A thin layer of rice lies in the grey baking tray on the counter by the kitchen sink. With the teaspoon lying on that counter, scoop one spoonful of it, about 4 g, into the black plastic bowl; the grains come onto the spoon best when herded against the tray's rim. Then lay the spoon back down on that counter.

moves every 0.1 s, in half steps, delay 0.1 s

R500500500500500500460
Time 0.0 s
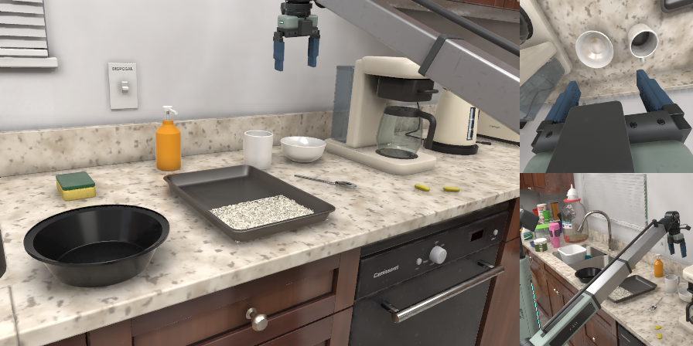C518 R528518541504599516413511453094e541472516

R501500498501502503460
R502500496504506506460
R504498495506512510460
R505498494509520513460
R506500492511524519464
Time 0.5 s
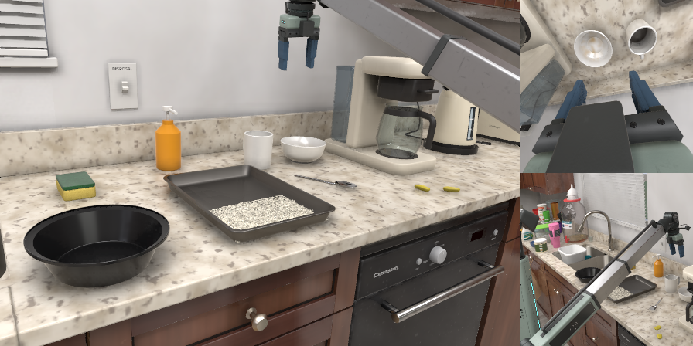C518 R529518541500598519409508459067e543472514

R504500491511524523500
R505500489511526523500
R505500489511526523500
R507498490510526525500
R507498490508524526500
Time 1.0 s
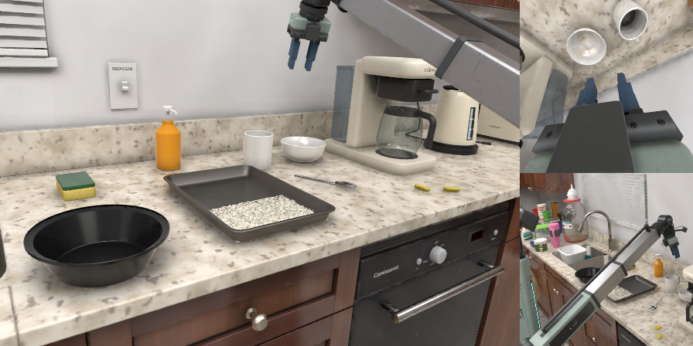C518 R530518538486594531402491482036e553474504

R505498489507524528500
R507498490507524528500
R508498488507524528500
R508498488507524528500
R507496490504524529500
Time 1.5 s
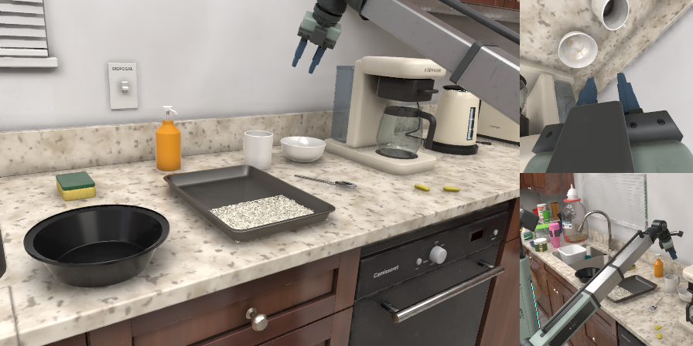C518 R532517535471586542406466504036e563478495

R507496490503522530500
R507496490503520530500
R508498488503520530500
R507498490502520529500
R508500488501520531500
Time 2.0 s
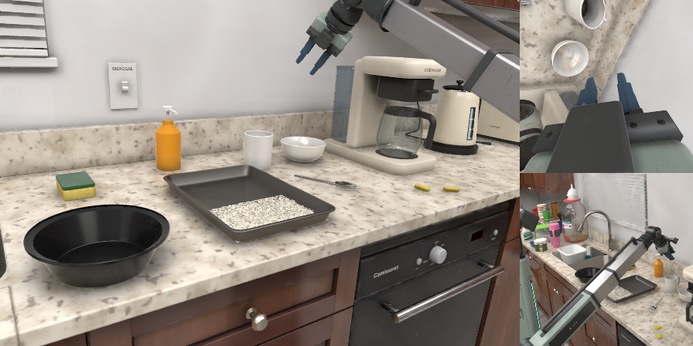C518 R534516532456573553425438522036e574485484

R508504488499520530500
R510508487495522529500
R511512485490522526500
R512516484484522524500
R514518484483524523500
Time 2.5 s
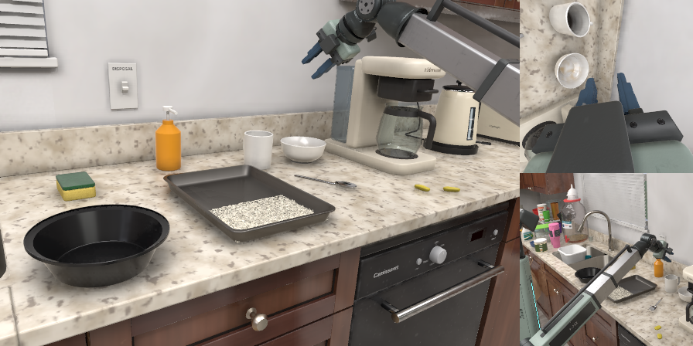C518 R536518528450564558447424538036e580491478

R515520483481524522500
R513524482481522522500
R512526484481524522500
R513528482480524519500
R513530482480524519500
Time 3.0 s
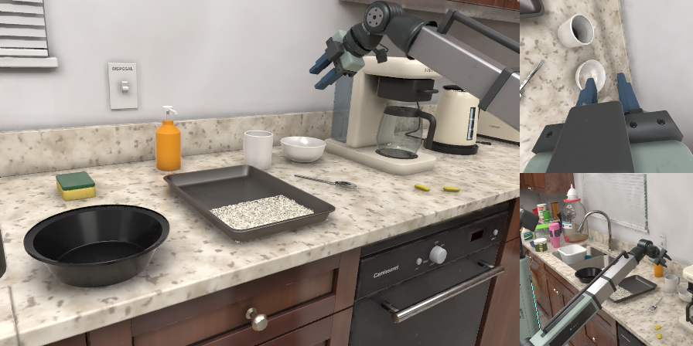C518 R540525524450564558475425561036e584497474

R515530483477522516500
R515532483474522512500
R512532484473522510500
R513534482472522509500
R515534483472522509500
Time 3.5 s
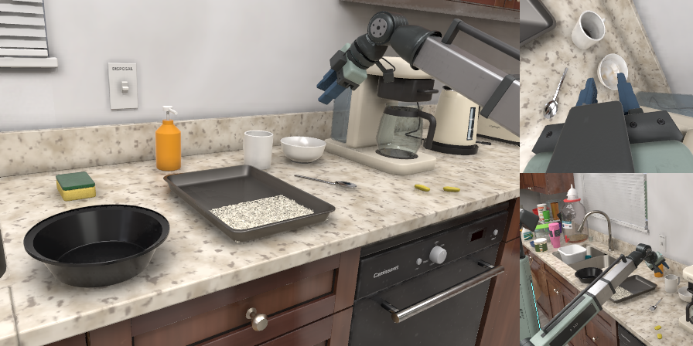C518 R544533519453571553499440580036e586502471

R515536483472522507500
R513536482473524505500
R513538482471524504500
R513538482471524504500
R515540483473526505500
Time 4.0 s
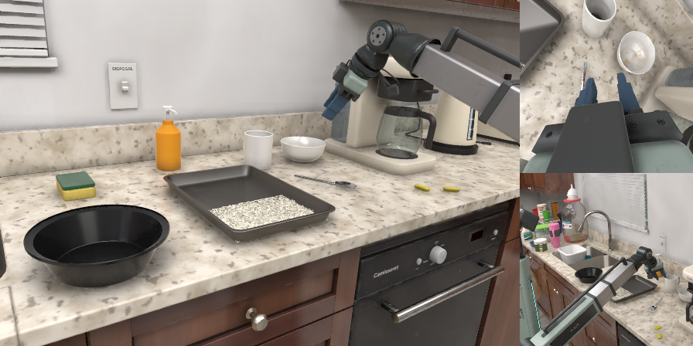C518 R548544514459581542522464591036e586506472

R515540483474526503500
R513542482475526501500
R513546482473526501500
R513550482474524499500
R511558485475518492500
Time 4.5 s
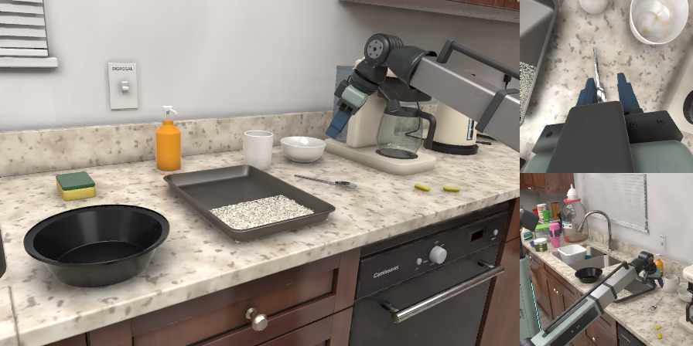C518 R552557509467590529547489588036e586514474

R507568490473508487500
R503560493477502487500
R502544496483500490500
R502524496490500493500
hold
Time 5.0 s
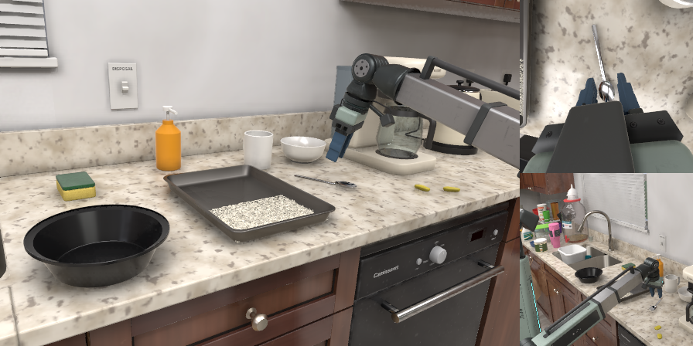C518 R553570507477596514550500586036e582521480

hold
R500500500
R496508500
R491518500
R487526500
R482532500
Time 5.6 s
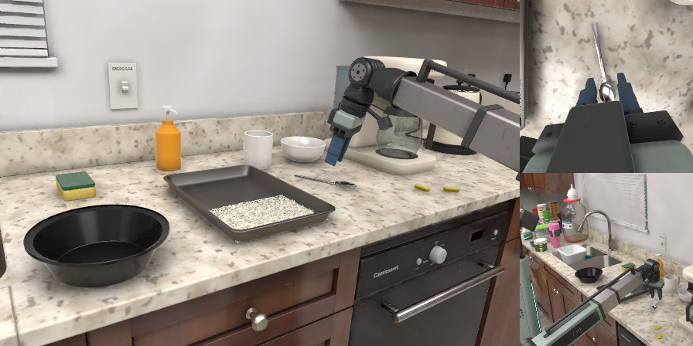C518 R552573507478597513550500587036e581524481

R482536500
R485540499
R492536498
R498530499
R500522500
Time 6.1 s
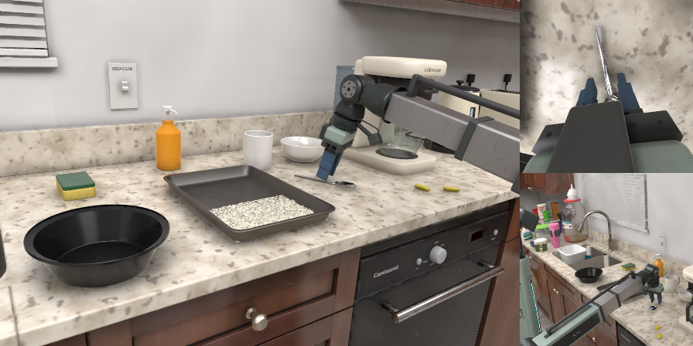C518 R548583506478597513550500587036e577533480

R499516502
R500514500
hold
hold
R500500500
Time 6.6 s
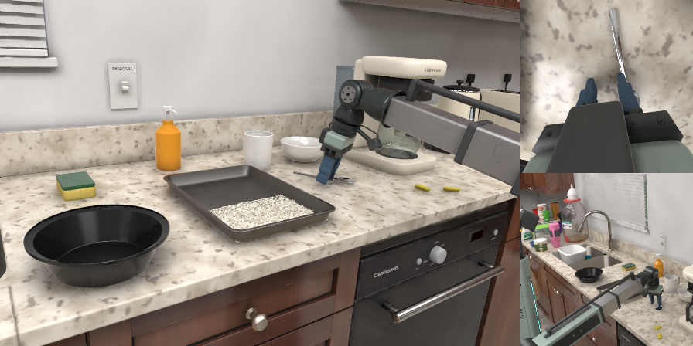C518 R548584506478596514550499587036e577534480

R501484503497498501500
R501468516497496501500
R502462529499492502500
R502474534500490500500
R502490529500492500500
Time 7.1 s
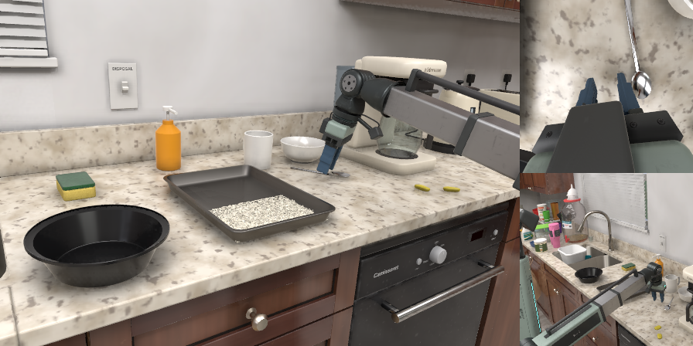C518 R549578511477596512546500589036e578529484

R500496518
hold
hold
hold
R500502509500498500500
R499504517
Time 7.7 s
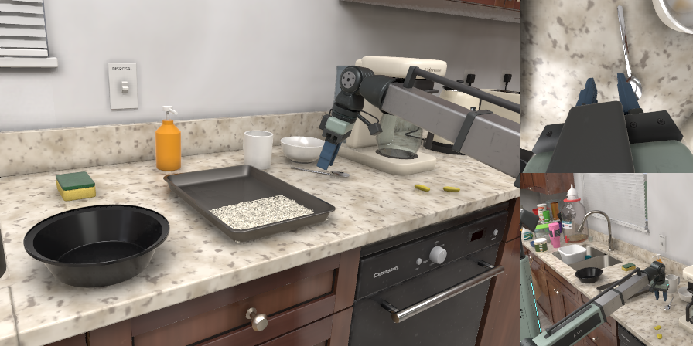C518 R549577514477597512544500590036e578527489

R498506523500498500500
R498506528500496500500
R497506534500496500500
R498510537500496500500
R498516532500496500500
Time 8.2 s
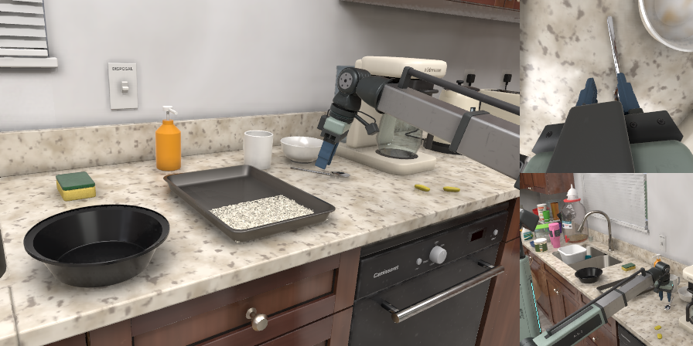C518 R548579521476597511541500591036e577528495

R499522521
R499524511
R499522502
R500518500
R500512500
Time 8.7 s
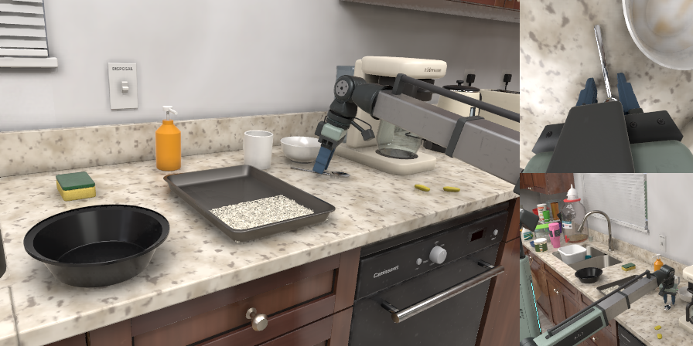C518 R548584526476597510540500592036e577533500

R500506500
hold
hold
R500506500500500500464
hold
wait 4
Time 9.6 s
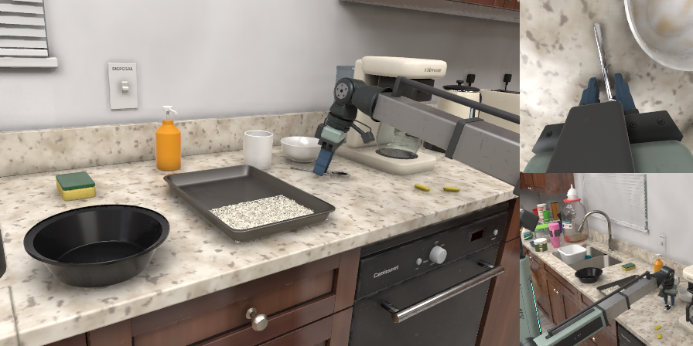C518 R548585526476597510540500592020e577534500

hold
hold
hold
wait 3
R499490502
R498474499
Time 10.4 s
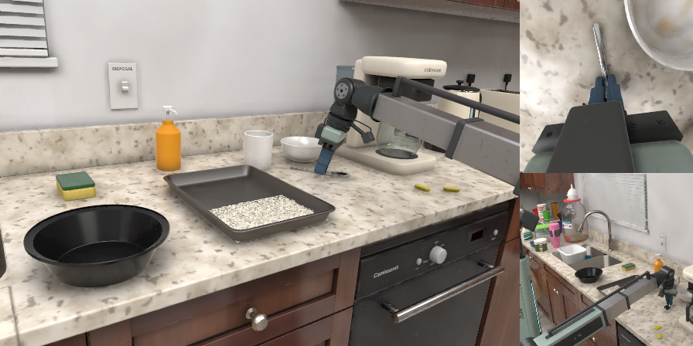C518 R548585526476597510540500592008e577534500

R491452482498502504500
R480442466497504507500
R467446444494506513500
R454458425490510515500
R450476414490512517500
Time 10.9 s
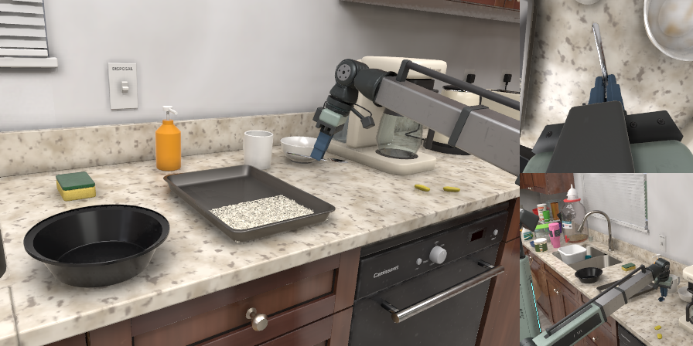C518 R541571514469595508544508589008e574523491

R449488412491512520500
R446494408490512522500
R448494409490512522500
R446494408492510523500
R447494411492510521500
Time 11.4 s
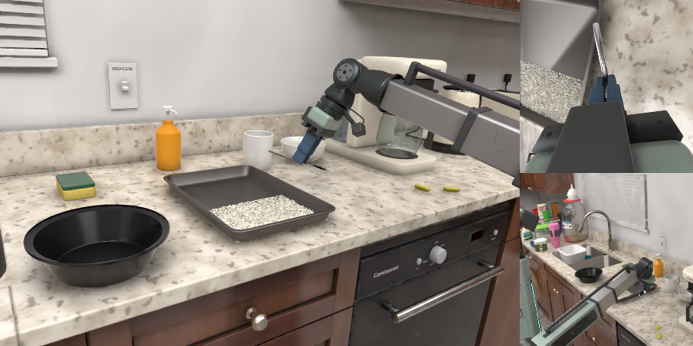C518 R528569492453588504551523583008e572524474

R448494409492512521500
R450494410492512521500
R449494407493512523500
R452496413494512522500
R452498411494512517500
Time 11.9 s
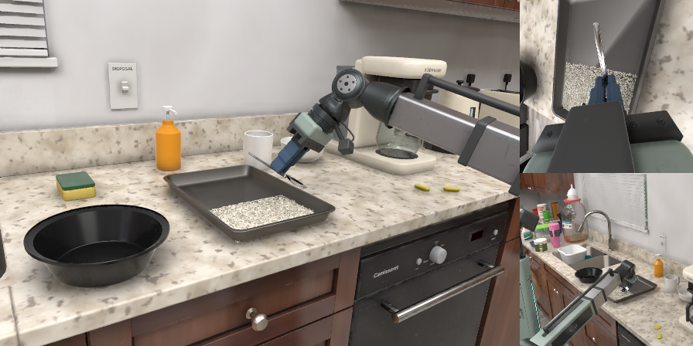C518 R514568467437577505554538575008e569529451

R451502412497510512500
R459520428499508506500
R466538440501508503500
R478536458
R486526473500502500500
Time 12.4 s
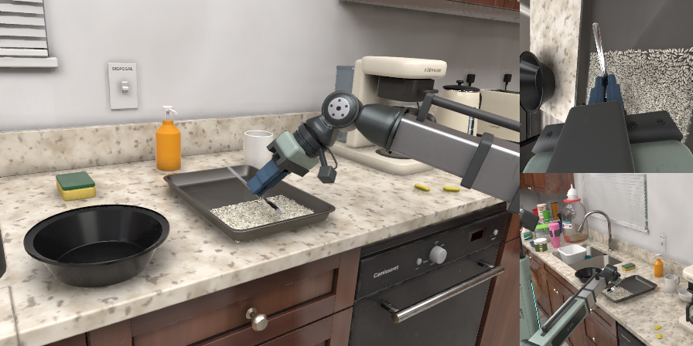C518 R502573447432573510557543570008e563536430

R493514486
hold
R500500500
hold
hold
R500512500
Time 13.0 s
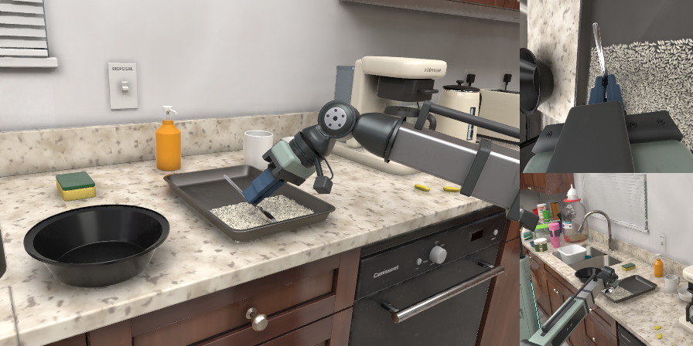C518 R501575444432573511557544569008e562539426

R504522502
R517516510
R533504520
R553500532500500500500
R568502539501500498500
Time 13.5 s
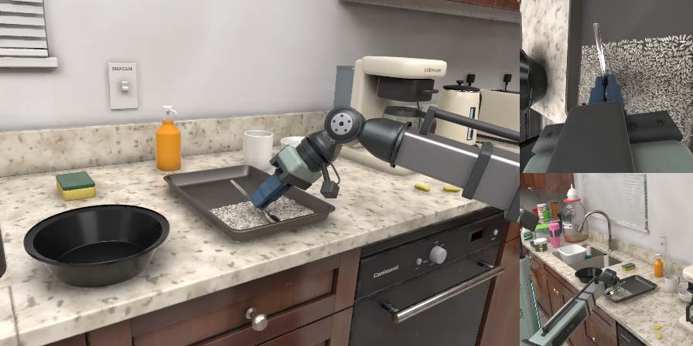C518 R506578447432573510558544569008e565541428

R563504536505500489500
R549508532508502477500
R540512528510502469500
R535512525511502468500
R526508519510502474500
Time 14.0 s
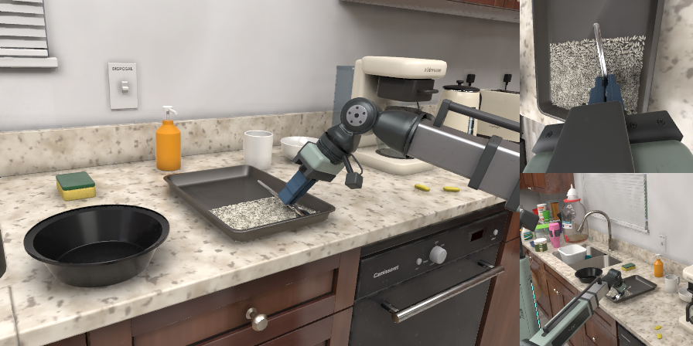C518 R521580457448584516566527570008e572537434

R518504513507500481500
R508500506505500480500
R501494503504500478500
R497490501505502476500
R498490499504500478500
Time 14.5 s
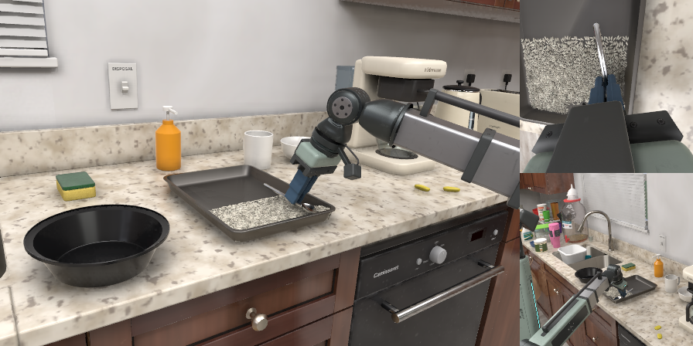C518 R524580459467592521570509571008e564533434

R493494501504492486500
R488498503504484497500
R480500504504476500500
R476498504506468501500
R473498505506464501500
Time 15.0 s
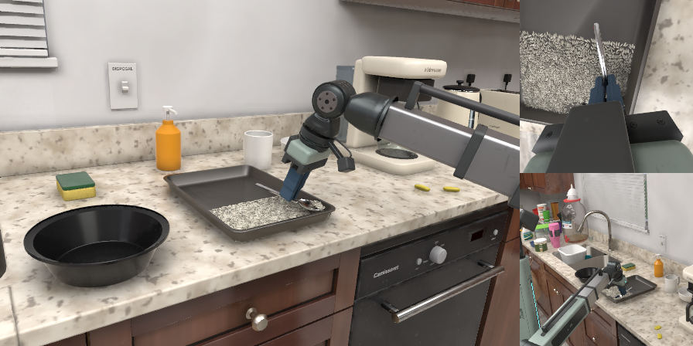C518 R520579459469593520557501582008e559531435

R475498506506462501500
R473500505507462499500
R473500505507464499500
R473498505506464501500
R475498506506464501500
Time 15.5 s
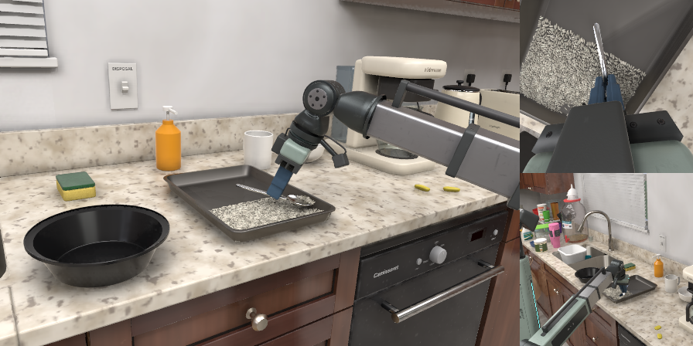C518 R513579461463592514528496596008e555531439

R475500506507464499500
R476500504506466501500
R480502504509470504500
R487506505511474510500
R495508506510486511500
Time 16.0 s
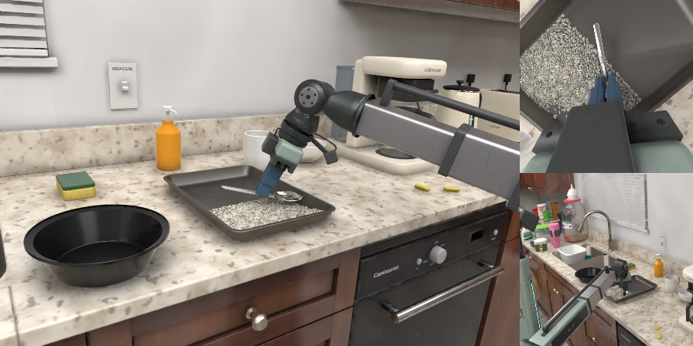C518 R507579462456590509494487599008e552533444

R505508504509496513500
R512506493
R517502477501500503500
R527500462497500501500
R535502450496500498500
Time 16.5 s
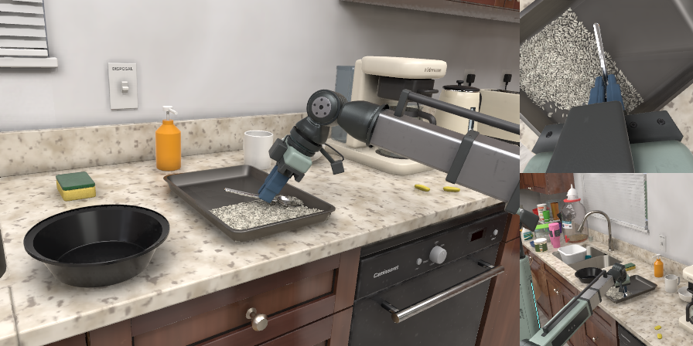C518 R509580459451586511493483598008e558536441

R537502445496500498500
R537502445496500498500
R531500457
R521500470496500498500
R510500485492500489500
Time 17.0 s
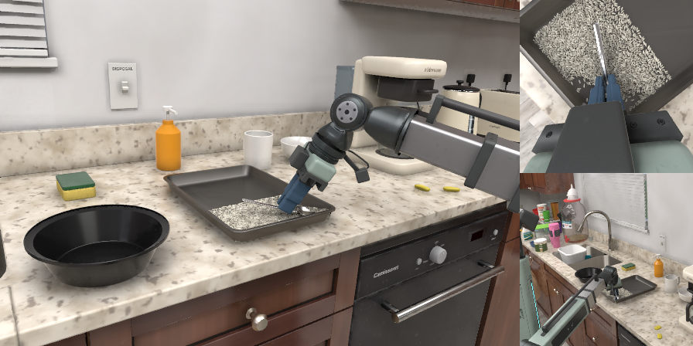C518 R519581446452587509493486599008e567536429

R502500496487500481500
R495500502484500477500
R492498503484498473500
R488498503490500469500
R480494504498500471500
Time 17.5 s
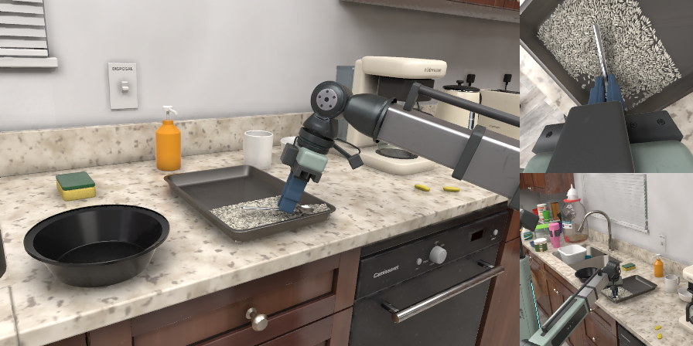C518 R518580445473596498491500600008e555531435

R476484504502500481500
R473476505502500496500
R475472506500500504500
R478474505498500508500
R488484503
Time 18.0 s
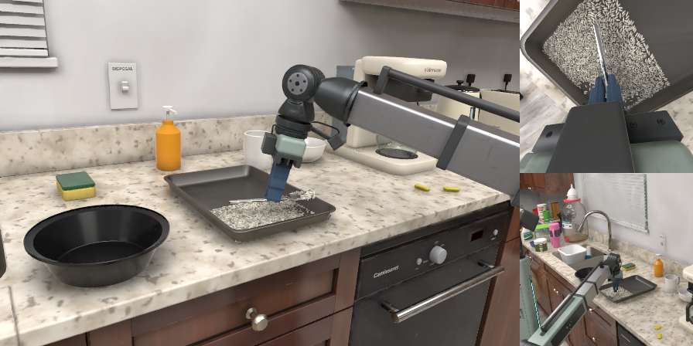C518 R512575447479598498491500600008e545526436

hold
hold
R500500500
hold
hold
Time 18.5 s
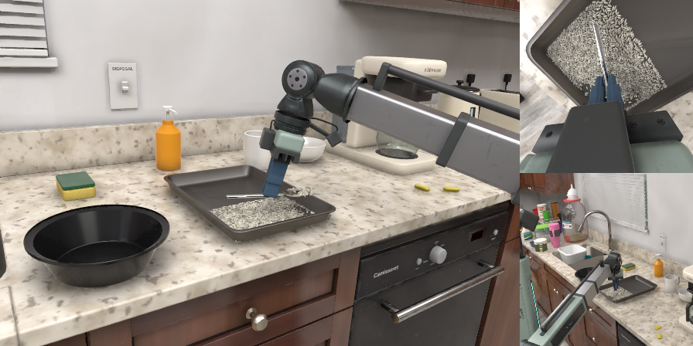C518 R511574447477597498491500600008e545524436

hold
hold
R489498495
R477496487500502500500
R464496478502506501500
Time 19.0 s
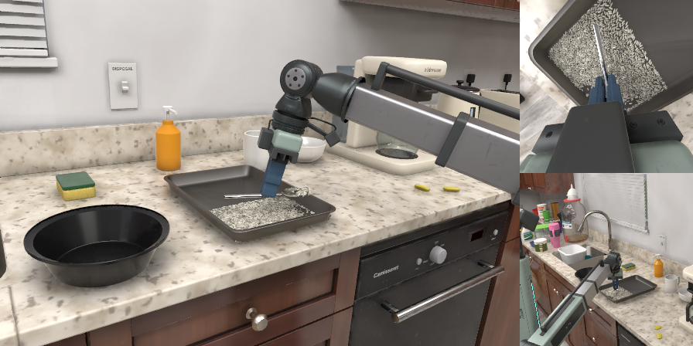C518 R509573446477597498491500600008e544524436

R452494471501508503500
R443492466499508502500
R436492463499508502500
R434492462499508502500
R431490459499510502500
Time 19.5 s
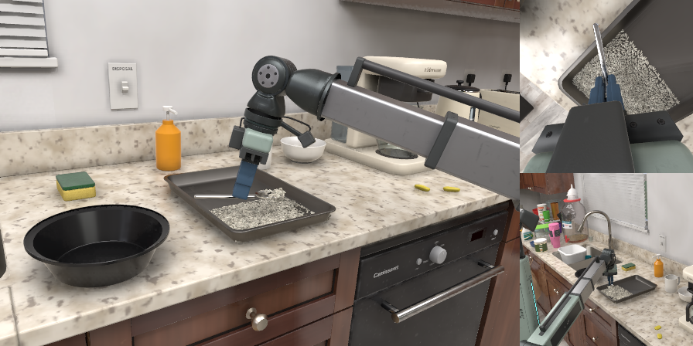C518 R493571436476597500500500600008e529522427

R433490459499510502500
R431490459499510502500
R432490461501510503500
R432492461502508501500
R431492459499508502500
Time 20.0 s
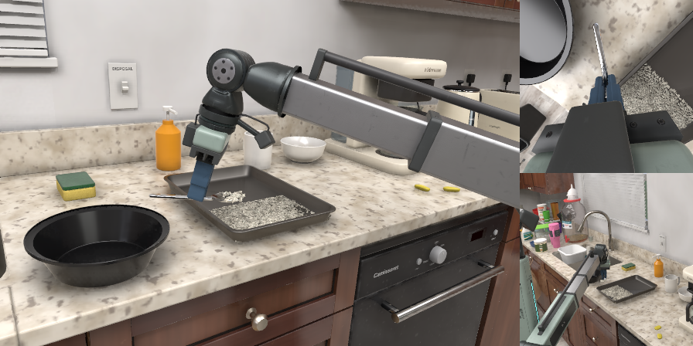C518 R476569426475597502508500600008e515520418

R432490461499510502500
R433492459499510502500
R435494460500510500500
R433496459500508500500
R430498460500508500500
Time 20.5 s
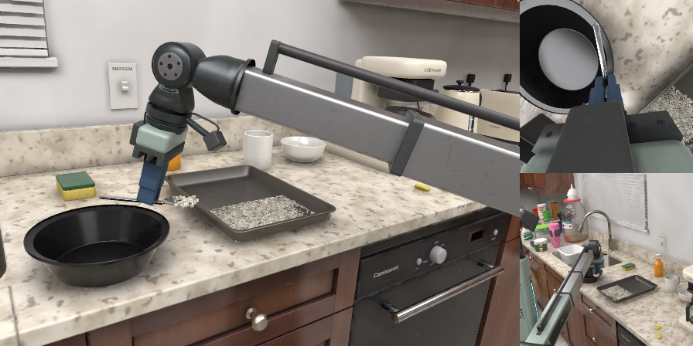C518 R455567414475597505518500598008e493518406

R434500462499510502500
R433500459498510504500
R442502464495506511500
R454508471491504520500
R466512477485502528500
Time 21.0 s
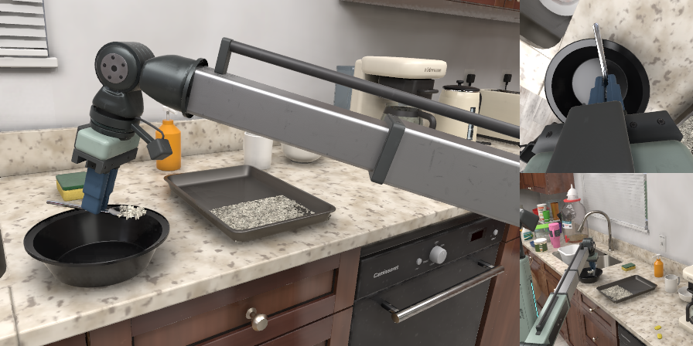C518 R438568404467594503525506597008e481519398

R475512482483500532500
R480510486485500533500
R482508487484500534500
R490500493482500533500
R500494500482500533500
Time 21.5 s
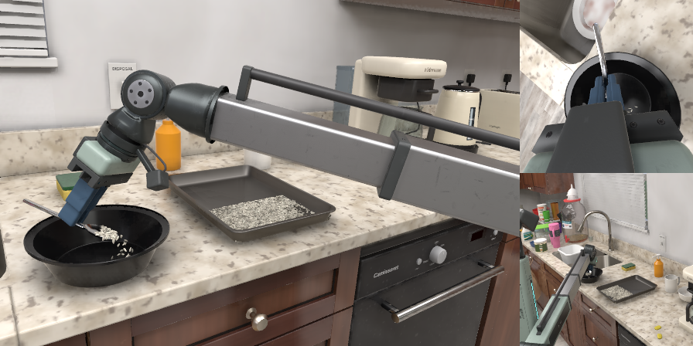C518 R433570400443581490521526594008e489527400

R505490503483500532500
R505488503485500533500
R505488503484500534500
R507490503482500533500
R507492503485500528500
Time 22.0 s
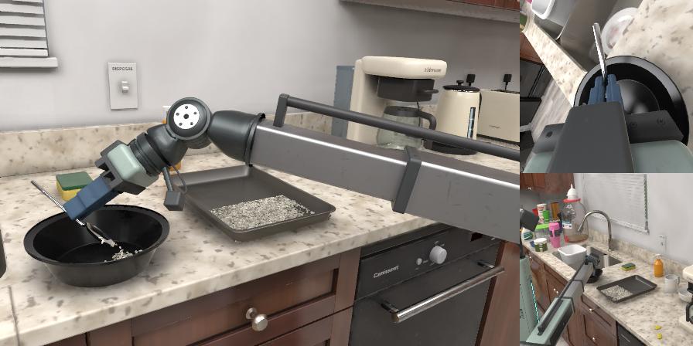C518 R434567401421557479510545589008e503537406

R506492505488500525500
R505494503491500518500
R504496502494500513500
R500498500497500507500
R500500500
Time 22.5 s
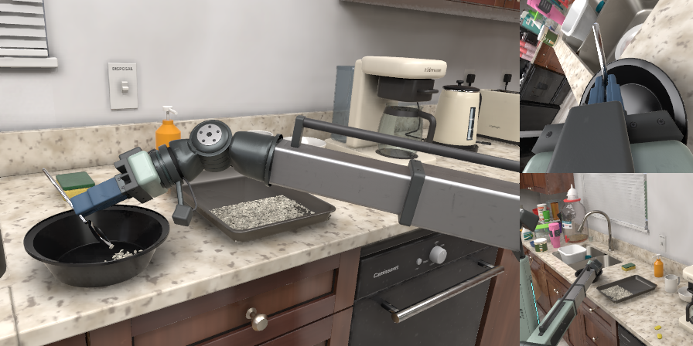C518 R435566402412540475501554584008e510545409

hold
hold
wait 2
R501484507
R502466514
R510448525503500499500
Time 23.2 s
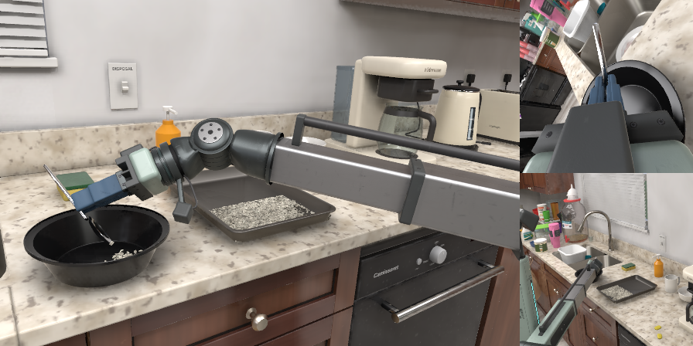C518 R436563403412539475500555584008e510545410

R521438534504502500500
R548442543513508500500
R572456549523514498500
R583472559525516499500
R580492569523514498500
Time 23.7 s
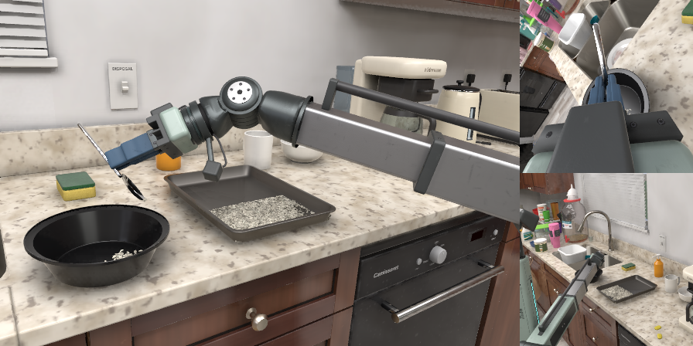C518 R450549416411543489508541591008e525529415

R579498575521514497500
R580500578521514497500
R580500578520514496500
R579500575520512496500
R579500577520512494500
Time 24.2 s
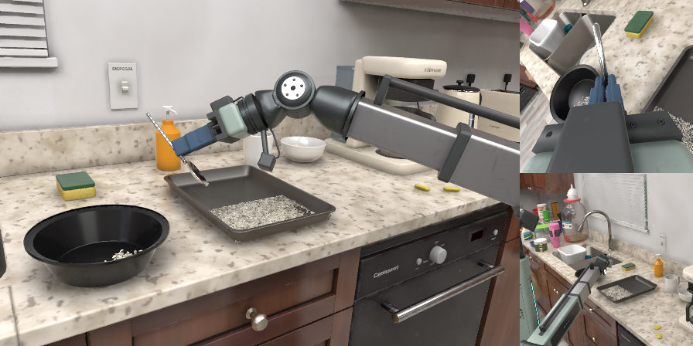C518 R471549435412546506520525595008e542528420

R577502576519512493500
R578504579519512489500
R578508579517512484500
R575514580513512477500
R576520582510512474500
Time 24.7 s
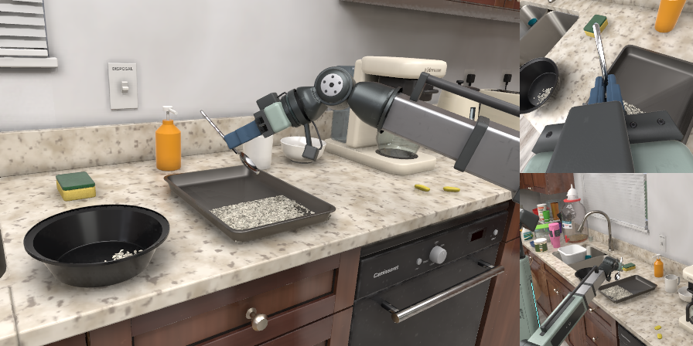C518 R492550456419553524531505595008e559527429

R572522581507510472500
R574524582505510471500
R571526578503508470500
R572526581500508471500
R572526581498508472500
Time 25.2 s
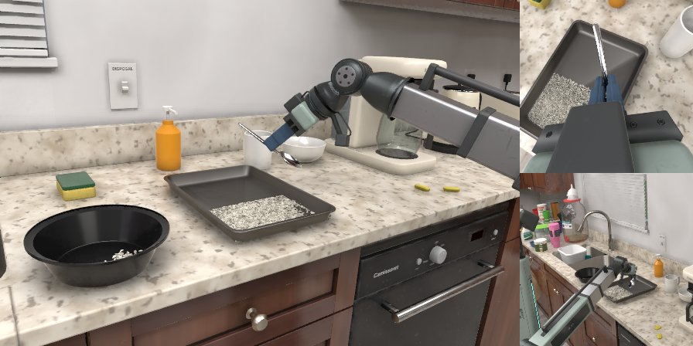C518 R513557478437571533539491592008e567523443

R573526579495506473500
R571528578491504476500
R571530575490506480500
R571534575486506482500
R567534569486504482500
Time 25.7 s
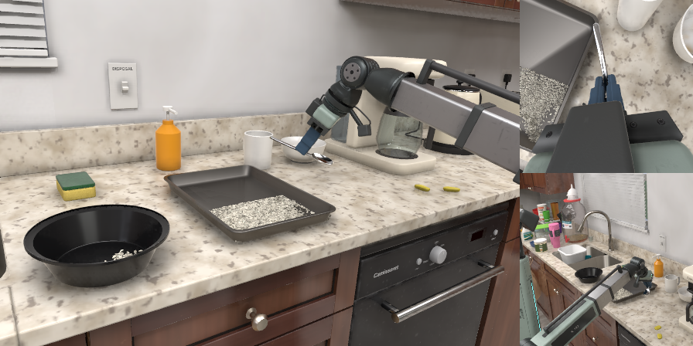C518 R535565502457586529541490590008e576523468

R564534566487502485500
R555532557489502486500
R540536541487502485500
R524540525484502486500
R512540512484502486500
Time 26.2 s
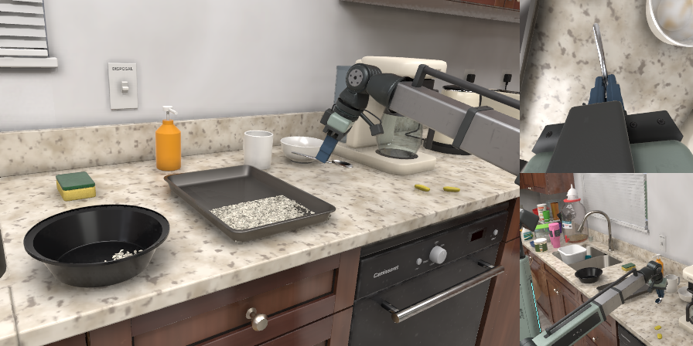C518 R547574515469593519542495591008e580526484

R505536504487500490500
R500532500492500494500
R500530500495500496500
R500522500
R500516500
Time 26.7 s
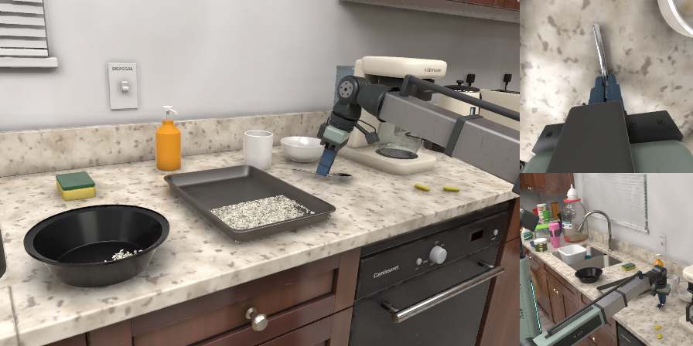C518 R548584516476596511542500591008e577533490

R500508500
hold
hold
R500500500500500500518
hold
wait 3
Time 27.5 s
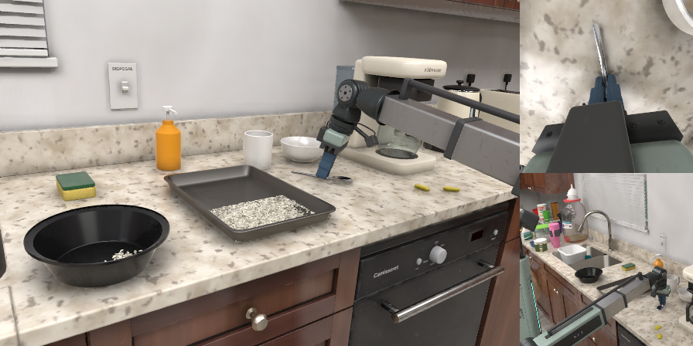C518 R548585516476596511542500591016e577534490

hold
hold
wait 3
R500484500500500500540
R500464500500500500540
R501444498505500504540
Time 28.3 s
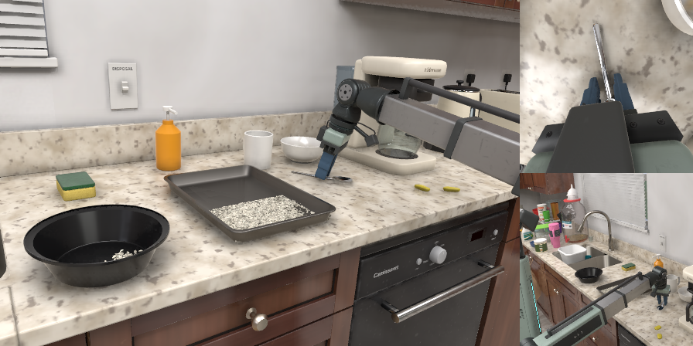C518 R548584516476596511542500591026e577533490

R504432497514502509540
R505434494522502515540
R505440494526502519540
R508444493529502523537
R508444493531502523500
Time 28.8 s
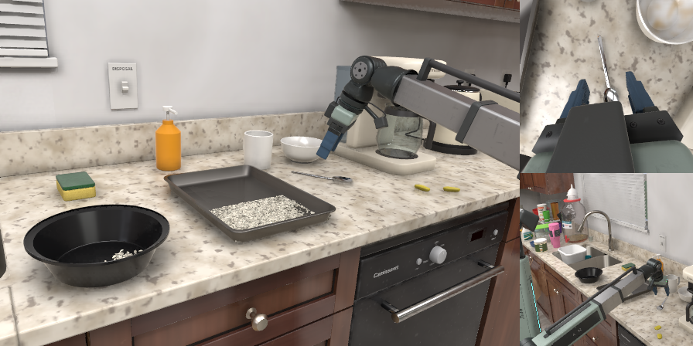C518 R549567515467591525544491590066e583522482

R509442491531502523500
R508440493529502523500
R508444493527502522500
R506452492526502519500
R505462494520502514500
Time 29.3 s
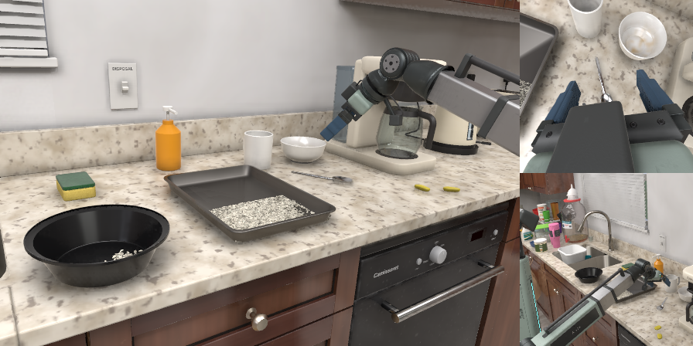C518 R551551513450571549549477584094e595518466

R504474495513502510500
R503486499508500506500
hold
R500500500500500500500
hold
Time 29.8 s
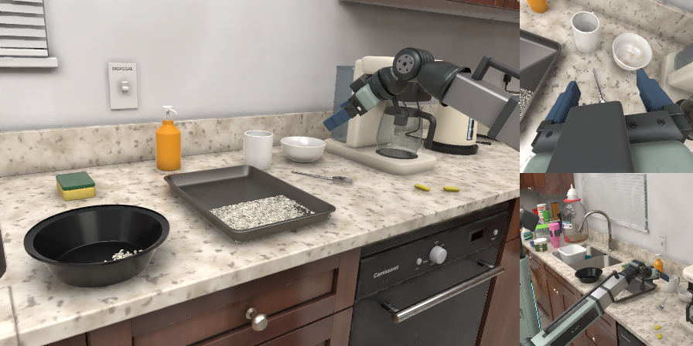C518 R552545512445561557552471581094e599518461

hold
hold
hold
hold
hold
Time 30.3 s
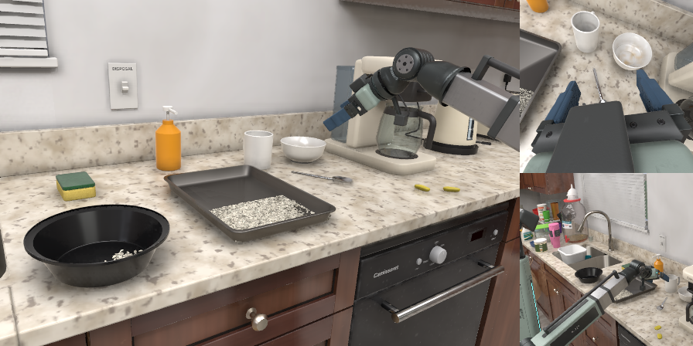C518 R552545512445561557552472581094e599518461

hold
hold
hold
hold
hold
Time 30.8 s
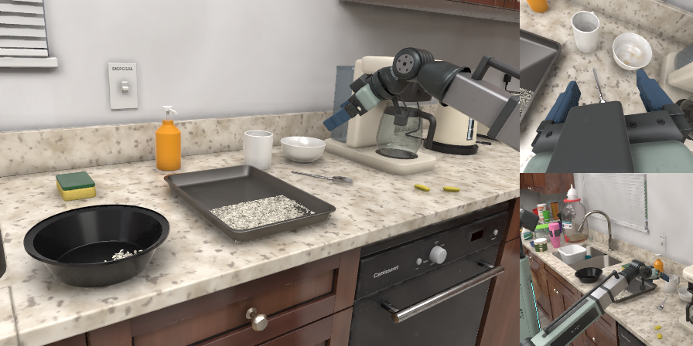C518 R552545512445561557552472581094e599518461

done
